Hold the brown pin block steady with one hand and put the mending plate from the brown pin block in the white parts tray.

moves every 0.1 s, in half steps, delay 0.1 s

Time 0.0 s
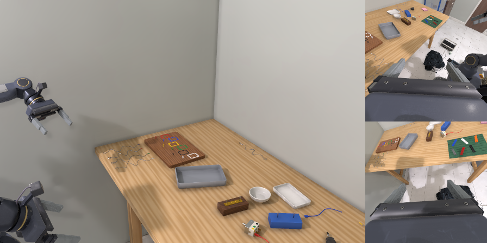C525 R425654420554564555560518422110e326621427 L377645543570555453449492414110e277616520

hold
R499496498 L500496500
R499490498e500490500 L500490500e500490500
R500482500e500480500 L499480498e500480500
R502472499e500470500 L499472498e500470500
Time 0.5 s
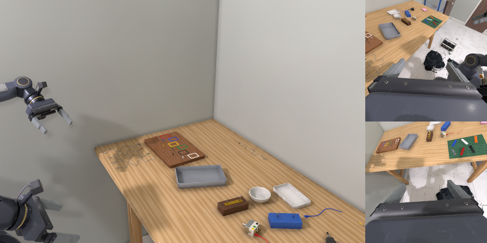C525 R425652420554564555560518422110e326621427 L377643543570555453449492414110e277616520

R500464497e500462500 L499462498e500462500
R499456498e500458500 L500454500e500458500
R500448500e500458500 L500448500e500458500
R500450500e500458500 L499452498e500460500
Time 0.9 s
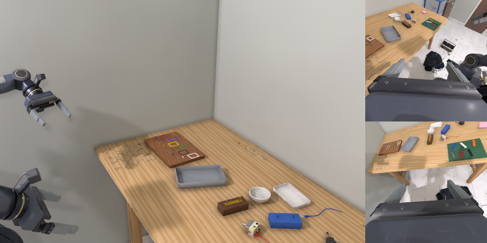C525 R425644420554564555560518422110e326613427 L377634543570554454449492414110e277608520

R499454498e500458500 L500454497e500460500
R499456498e500458500 L500456497e500458500
R499458498e500458500 L500456500e500458500
R500460500e500458500 L500460500e500458500
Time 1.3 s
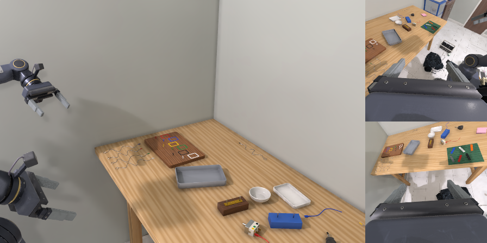C525 R425634420554564555560518422110e326604427 L377625543570555453449492414110e277599520

R500458500e500458500 L499458498e500458500
R500456500e500458500 L499456498e500458500
R499458498e500458500 L499456498e500458500
R499462498e500460500 L500462500e500458500
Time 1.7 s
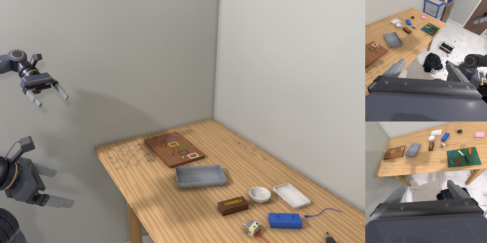C525 R425624420554564555560518422110e326595427 L377615543570555453449492414110e277590520

R499460498e500458500 L500460500e500458500
R500456500e500458500 L500456497e500458500
R499458498e500458500 L500458497e500458500
R500458497e500458500 L499458498e500458500
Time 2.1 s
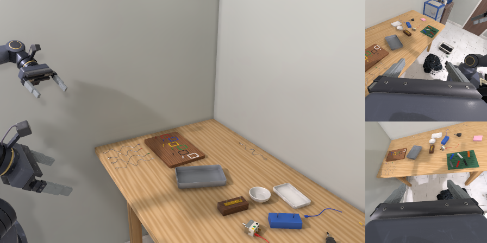C525 R425616420554564555560518422110e326586427 L377606543570555453449492414110e277581520

R500458497e500458500 L499456498e500458500
R500458500e500458500 L499456498e500458500
R500458500e500458500 L500458500e500458500
R499458498e500460500 L500460500e500460500
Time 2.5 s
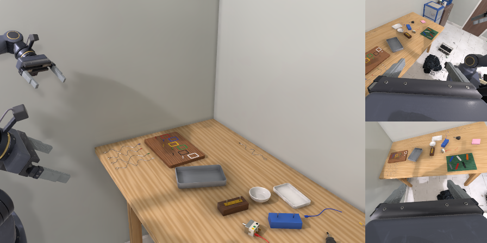C525 R425606420554564555560518422110e327577427 L377597543570555453449492414110e277572520

R499462498e500460500 L499462498e500460500
R499460498e500460500 L499460498e500460500
R500460500e500460500 L499458498e500460500
R500458500e500458500 L500458500e500458500
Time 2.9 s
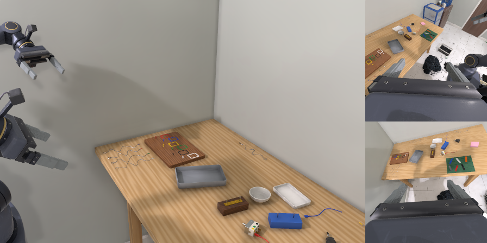C525 R425598420554564555560518422110e326568427 L377589543570555453449492414110e277563520

R499464498e500458500 L502462499e500458500
R499470498e499460498 L500470497e500458500
R499480498e499472498 L499480498e499470498
R500490497e500486500 L499488498
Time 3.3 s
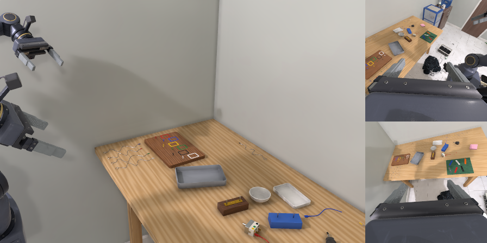C525 R425591420554564555560518422110e326559427 L377582543570555453449491414110e277554520

R502496499
hold
L500498500
R499498498
hold
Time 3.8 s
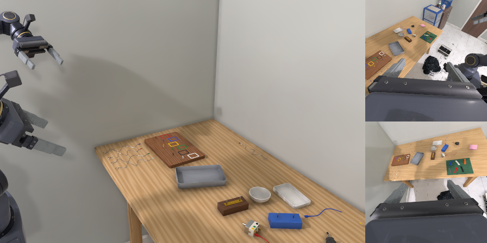C525 R425590420554564555560518422110e326557427 L377581543570555453449492414110e277552520

B504500495
B515499481
B529497463
B541495449
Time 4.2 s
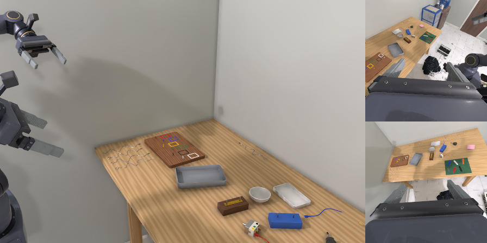C525 R426590418556563553557518419110e328557428 L383580543568554451446492416110e280552523

B549494440
B552494435
B549494437
B541495448
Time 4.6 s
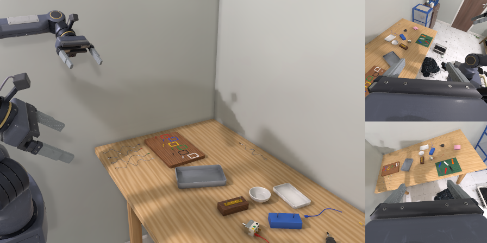C525 R436590413565564542541518411110e339557440 L416581544558554439432491427110e309552541

B530497462
B516499479
hold
hold
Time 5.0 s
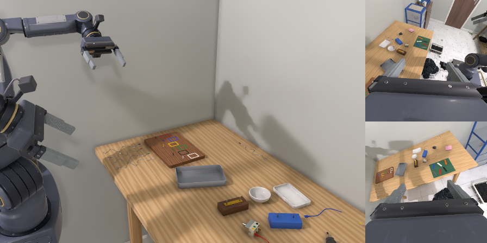C525 R440590409568564536532518407110e348557446 L433581541552555434425491434110e329552550

hold
hold
hold
hold
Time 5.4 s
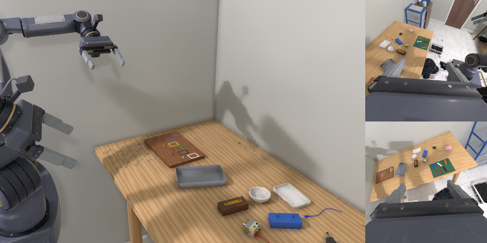C525 R440590409568564536532518407110e348557446 L432581541552555434425492434110e329552550

hold
B501500499
B505502496
B512506489
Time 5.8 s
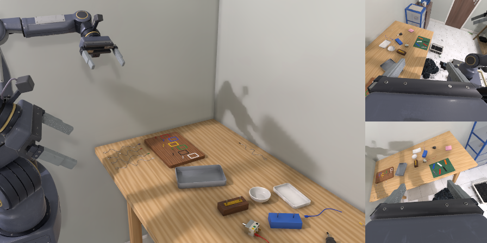C525 R440590409568564536532518407110e348557446 L432581541552555434425492434110e330552550

B521510481
B529513474
B537516467
B544518460
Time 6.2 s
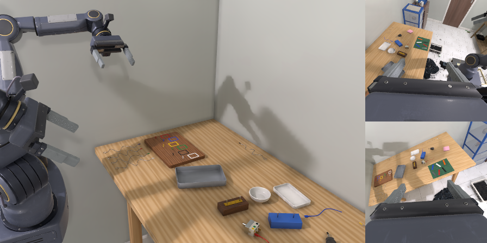C525 R442590412571564532526518405110e352557453 L443581544548555431421492439110e339552558

B551521455
B556523450
B560524447
B563525444
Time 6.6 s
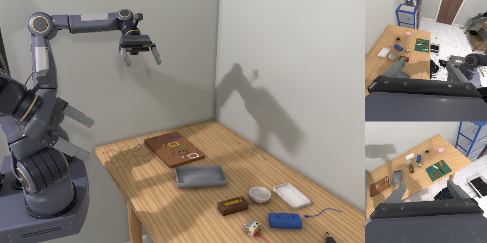C525 R448590418574564521513518402110e364557471 L467581549538554425413492451110e365552576

B566526442
B565526442
B564526443
B563526444
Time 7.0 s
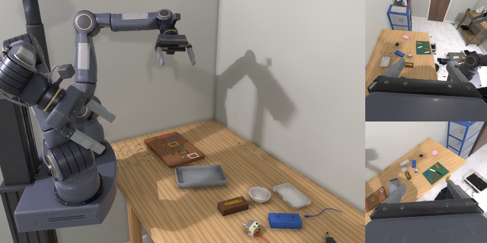C525 R457590425577564508496518402110e382557491 L498581551524554420406492466110e401552595

B560524447
B555522451
B552521454
B546519459
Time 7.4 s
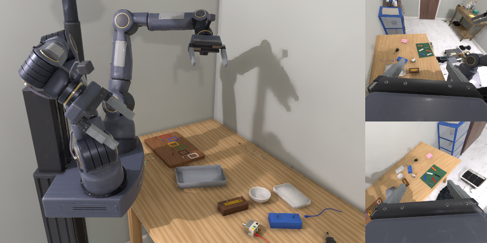C525 R466590429577564496481518403110e403557506 L526581547511555417402492481110e438552606

B537516466
B531514472
B522510480
B514506488
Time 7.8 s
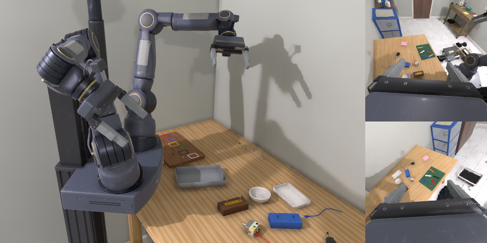C525 R472590431576564489472518406110e418557515 L543581543503554416401491491110e463552610

B506502495
hold
hold
hold
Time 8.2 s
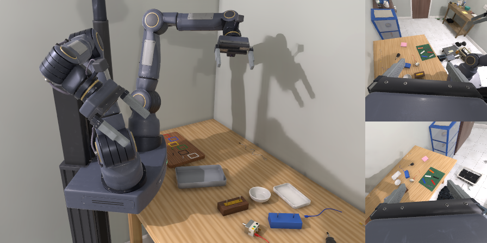C525 R472590431576564488470518406110e421557516 L545581541502555416401492492110e469552610

hold
hold
hold
hold
Re485504497
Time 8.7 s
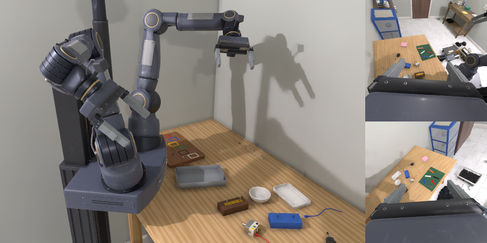C525 R472590431576564488470518406110e421557516 L546581541502555416401492492110e469552610

Re455514494
Re437520488
Re433524484
Re433526481
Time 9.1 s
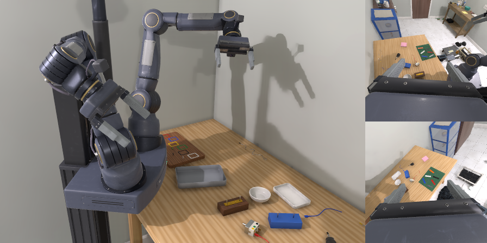C525 R472590431576564488470518406110e413560515 L546581542502555416401492492110e469552610

Re435528477
Re438530474
Re440532470
Re443532467
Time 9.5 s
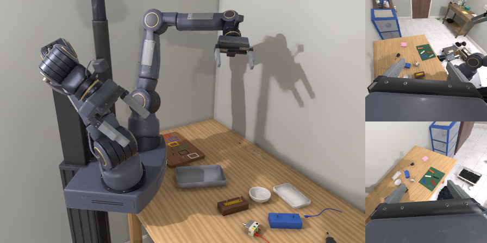C525 R472590431576564488470518406110e399566510 L546581541502554416401492492110e469552610

Re446532465
Re450534461
R501502502500500500465e456534461 L500502500500500500460
R509514511498496501500e469526474 L500514494502506499460
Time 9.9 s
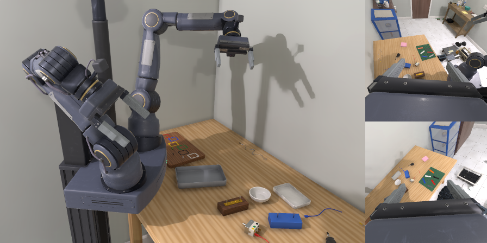C525 R472590431576564488470518406110e387573502 L545581541502554416401492492110e469552610

R520530523498494501500e483514493 L504532486503512497460
R533548538498490504500e491510502 L507552481505518496460
R542562548497486505500e492508499 L509566477506522495460
R546570553495484504500e493508495 L511576472506526495460
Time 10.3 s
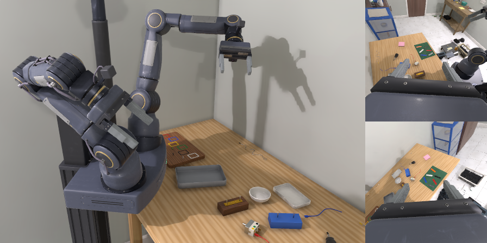C525 R476596436576565491474516405083e383577499 L546587539496556417400494500080e473553608

R548574556495484504500e494504490 L509582468508528493462
R550576558495484504500 L509586468508530493500
R550578558495482504500 L509586468506530492500
R550578558495482507500 L512588468506530492500
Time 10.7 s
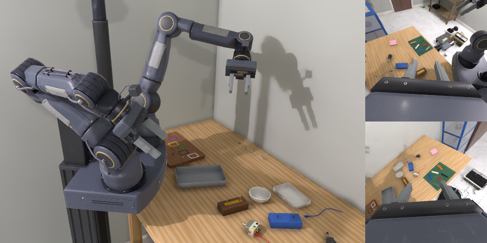C525 R487612448574567497485512402075e382578497 L548605532482561423402498521037e486555603

R550576558495482507500 L512586468508530493500
R548576559495482504500 L511586470508530493500
R547576557495484504500e540460433 L509584471508530493500
R548576559497484505500e561450421 L509586471509530492500
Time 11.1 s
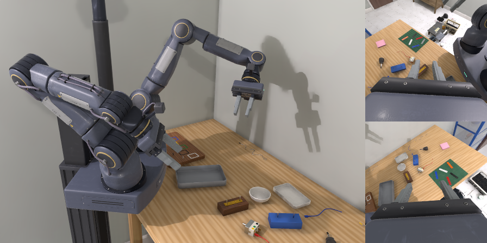C525 R498629460571570504498508400075e386572489 L551624525468566431409501542032e501561595

R550576558497482505500 L511586470508530491500
R550578558495482504500 L511588470506530492500
R550578558495482504500 L509586471508530493500
R550578558495484504500 L506586471508530493500
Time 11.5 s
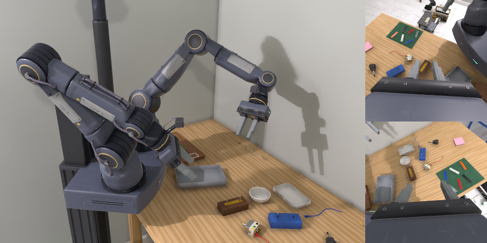C525 R509646472567573511510505401075e404560471 L554643519458571444422503562032e515570585

R548578556495484504500 L505586472506530492500
R547580557497482505500 L502590475506530492500
R547578554497482505500 L500586476508530491500
R550582555495484504500 L496588474508530491500
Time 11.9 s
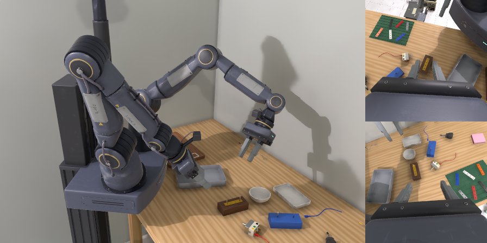C525 R519663484562576516523502403075e444553456 L555662513450576458438502578032e525582574

R549584550495484504500e686552498 L495588476508530493500
R546582545495484504500e658562509 L489582481508526493500
R541580538497486503500e631568511 L483574483505522493500
R531566526498492501500e597562509 L481556487502512496500
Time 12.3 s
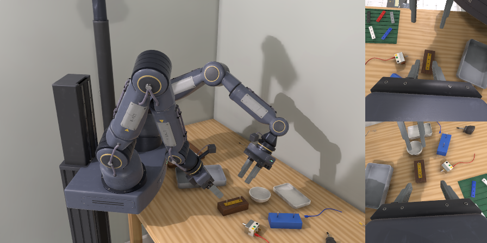C525 R530681495557579521534500406075e483563454 L554681507447581474457500590032e530595562

R523550517 L479540491502504499500
R512526508 L486520496
R503510503 L494508500
hold
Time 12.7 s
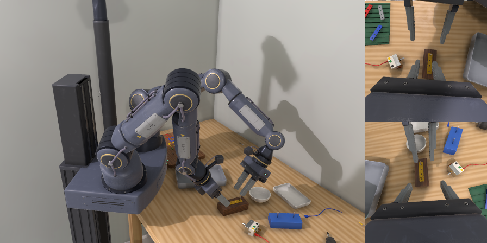C525 R535693499556580523538500407075e498573456 L551691505447582478462500593032e530600558

hold
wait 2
R498496501 L497498503
L497496503
L497496503
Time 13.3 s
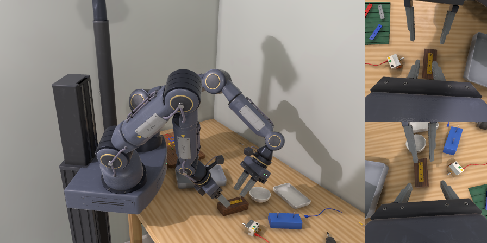C525 R536693498556580523538500407075e498574456 L551691505447582478462500592032e530600558

hold
hold
R496514517500498500495 L482506507499500498496
R495532531 L471514512
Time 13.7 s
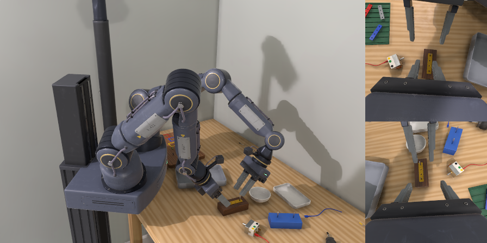C525 R536693499556580523538500407075e498573456 L551691505447582478462500592032e530599559

R504550529 L472528514
R513562521 L479542510
R513558512 L488544505
R509542508e533544511 L496532501
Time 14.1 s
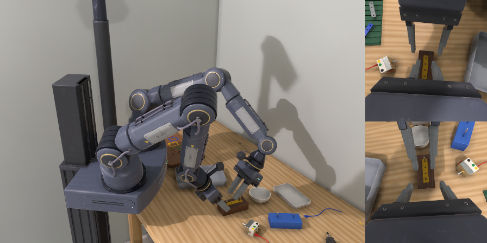C525 R537704504555580523539500408070e510584459 L545698507447582478462500592028e531599560

R503522503e518522508 L498516501
Re505506503
L498498501
R498500501500500500460
R498498501500500500460
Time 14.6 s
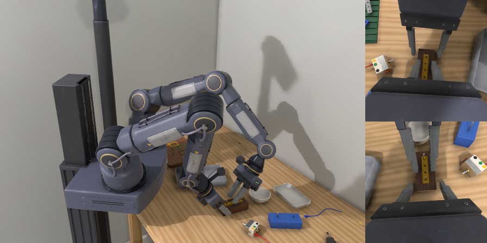C525 R538709504556580523539500408070e514590460 L545701507447582478462500592028e532602559

R498498501500500500460
hold
hold
R498500501500500500460
R498500501500500500490
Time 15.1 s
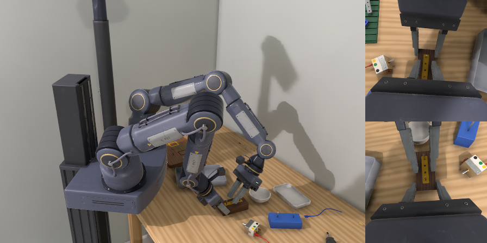C525 R538709505556580523539500408050e514590460 L545701507447582478462500592028e532602559

R498500501500500500490
R498500501500500500490
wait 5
L498500501500502500497
L498504501
L498506501500502500500
L498506501
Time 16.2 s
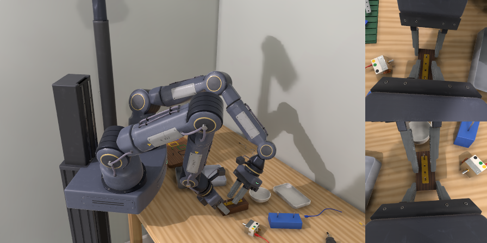C525 R538709505556580523539500408049e514590460 L546702507447582478463500593028e532602559

L498506501
L498506501
L498506501
L498506501
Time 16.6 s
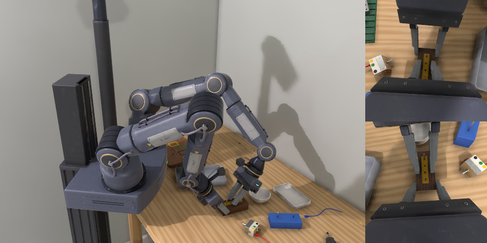C525 R538709505556580523539500408049e514590460 L546704507447582479463500593025e532603558

L498506501
R498498501 L498498501
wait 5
L498500501
L498500501500500500475
hold
hold
hold
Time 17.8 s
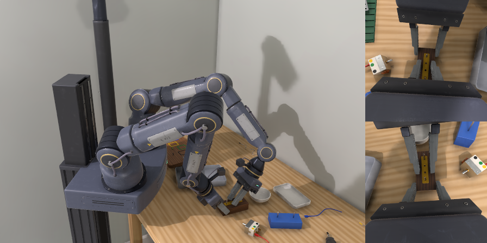C525 R538709505555580523539500408049e514590460 L546704507447582479463500593025e532604558

hold
hold
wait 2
L498494501
L498488501
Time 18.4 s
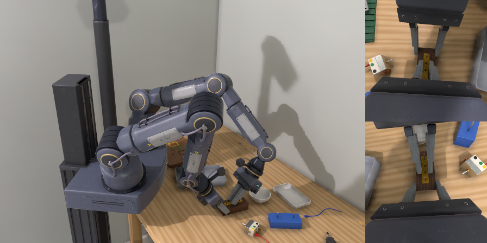C525 R538709505556580523539500408049e514590460 L546704507447582479463500593015e532604558

L497480500
L497474500
L498470501
L497470503
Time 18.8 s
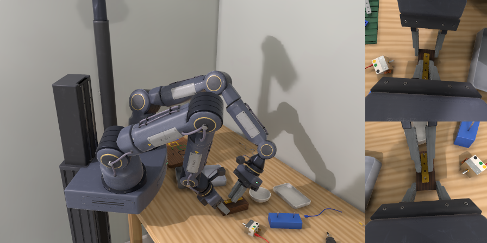C525 R538709505555580523539500408049e514590460 L546700507447582479463500593015e531601559

L496470501
L497472500
L498482501
L498494501
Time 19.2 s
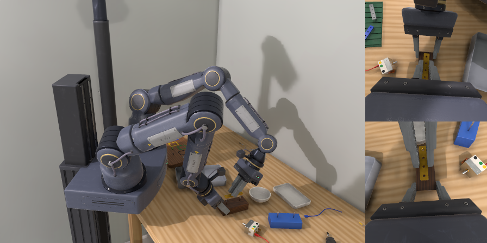C525 R538709505555580523539500408049e514590460 L545694507447582479463500593015e530597560

hold
hold
L514486507500498500500
L530476511500492500500
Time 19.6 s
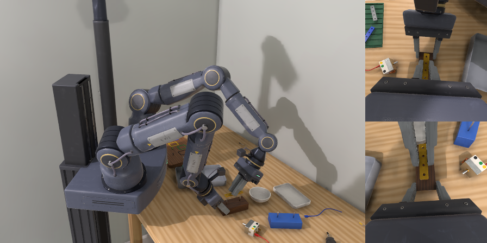C525 R538709505555580524539500408049e514590460 L546693507447582479463500593015e530597560

L541476514500480500500
L545482512499470498500
L547486512499464498500
L549490513500462500500
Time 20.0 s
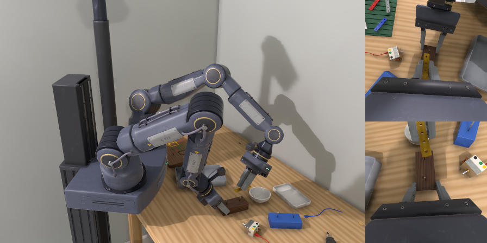C525 R538709505555580523539500408049e514590460 L555689510451582470448500585015e531596564

L550492515500462500500
L550494512499462498500
L550494512499462498500
L551496514500462500500
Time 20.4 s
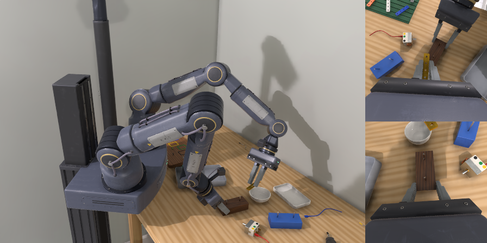C525 R538709505555580523539500408049e514590460 L566688512462582457426500567015e532596569

L550496515500462500500
L550498515500462500500
L551498514499462498500
L551498514500464497500
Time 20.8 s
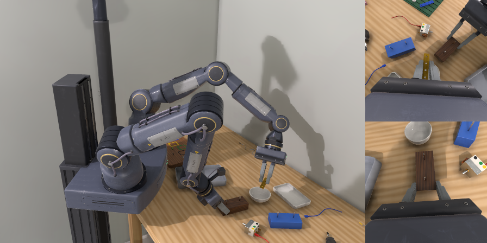C525 R538709505555580523539500408049e514590460 L578687515475582448410500544015e532596573

L553500515502462499500
L550502515500462500500
L550504515499462498500
L551506516499462498500
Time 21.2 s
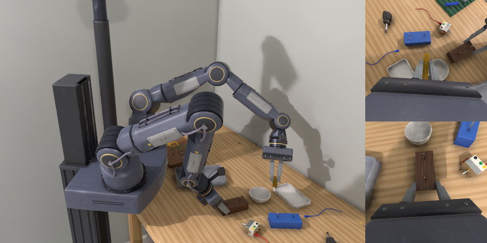C525 R538709505555580523539500408049e514590460 L589688518491582443401500517015e533597575

L551508516500462500500
L550512515500462500500
L547518515500462500500
L544524515500462497500
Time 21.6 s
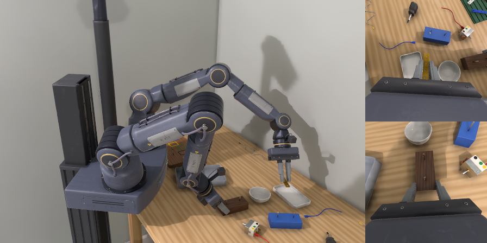C525 R538709505555580523539500408049e514590460 L601690522506582443401500489015e534598575

L541530514500462497500
L532536512500466500500
L521538509500476500500
L511536504500486497500
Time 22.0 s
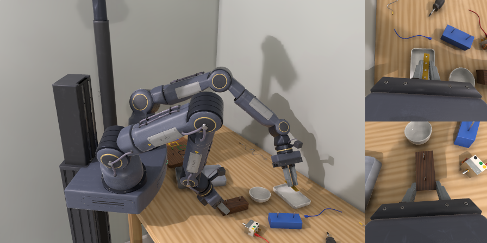C525 R538709505555580523539500408049e514590460 L609698524521582447407500463015e535602574

L504524502
L498508501500498500500
hold
hold
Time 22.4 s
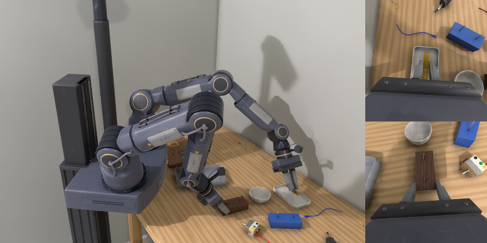C525 R538709505555580523539500408049e514590460 L610702525524582448409501459015e537606573

L498512504
L500528506
L498534504
L498528501498500501500
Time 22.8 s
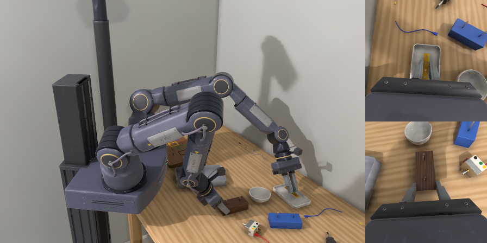C525 R538709505555580523539500408049e514590460 L610706525524582448409501459015e537608574

L497518500
L498510501
L498504501
hold
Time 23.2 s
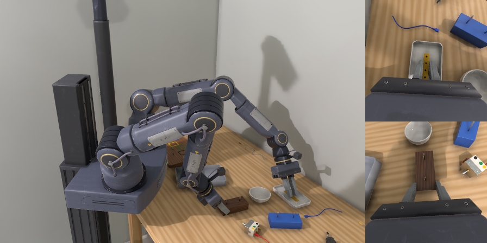C525 R538709505555580523539500408049e514590460 L611710525523582447409500459015e538612574

hold
hold
hold
R497500500500500500523 L497498500500500500513
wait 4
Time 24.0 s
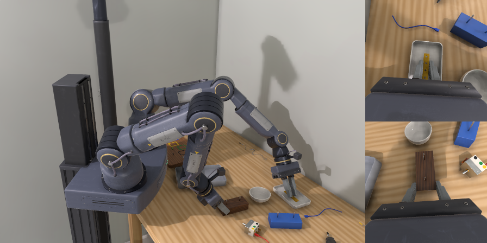C525 R538709505556580524539500408050e514590460 L610710525523582447409500459016e538612574

R498498501
R498496501 L498494501
R497482500 L497482503
R493466498 L495466507
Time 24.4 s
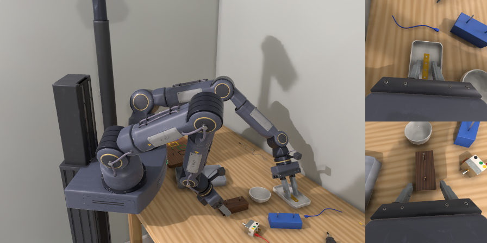C525 R538709505555580523539500408072e514590460 L610710525523582447409500459028e538612574

R487450498 L492450509
R483442496 L491440513
R481434493 L490432516
R479434491 L490432519
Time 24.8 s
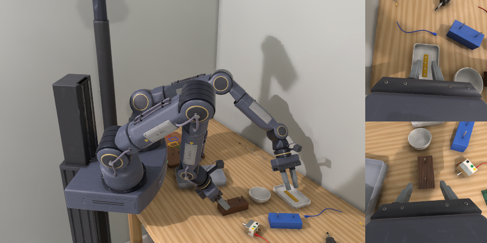C525 R536699504555580523538500408072e507580459 L609701527523582447409500459028e536604575

R481442493 L490440519
R483454496 L493452517
R490474498 L495474510
R496492498 L497492503
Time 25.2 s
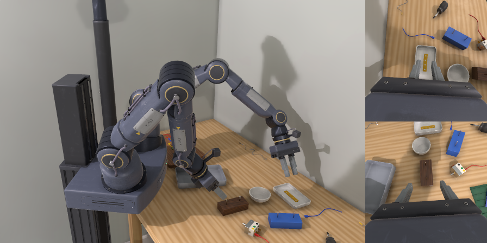C525 R532687502555580523539500408072e493568458 L608688531524582447409500459028e532594578

hold
hold
L497498500
hold
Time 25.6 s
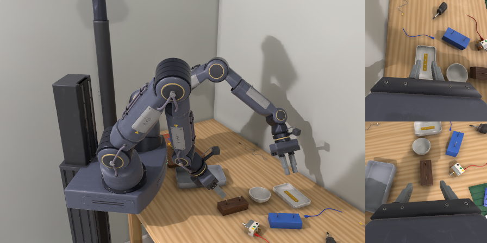C525 R532686502555580523539500408072e492567458 L608687531523582447409500459028e532593578

L497498500
hold
L497498500
hold
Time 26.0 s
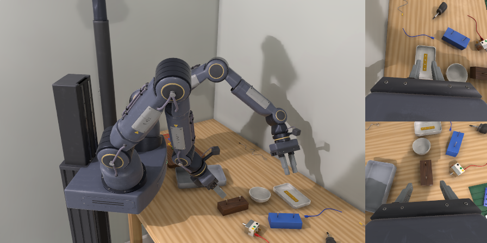C525 R532686502555580523539500408072e492567458 L608687531523582447409500459028e532593578

hold
hold
hold
hold
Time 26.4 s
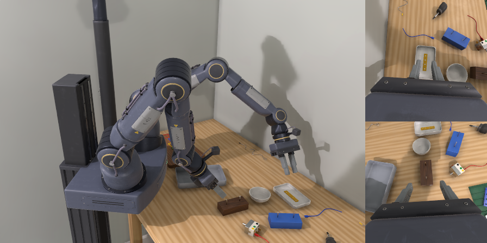C525 R532686502555580523539500408072e492567458 L608687531523582447409500459028e532593578

done
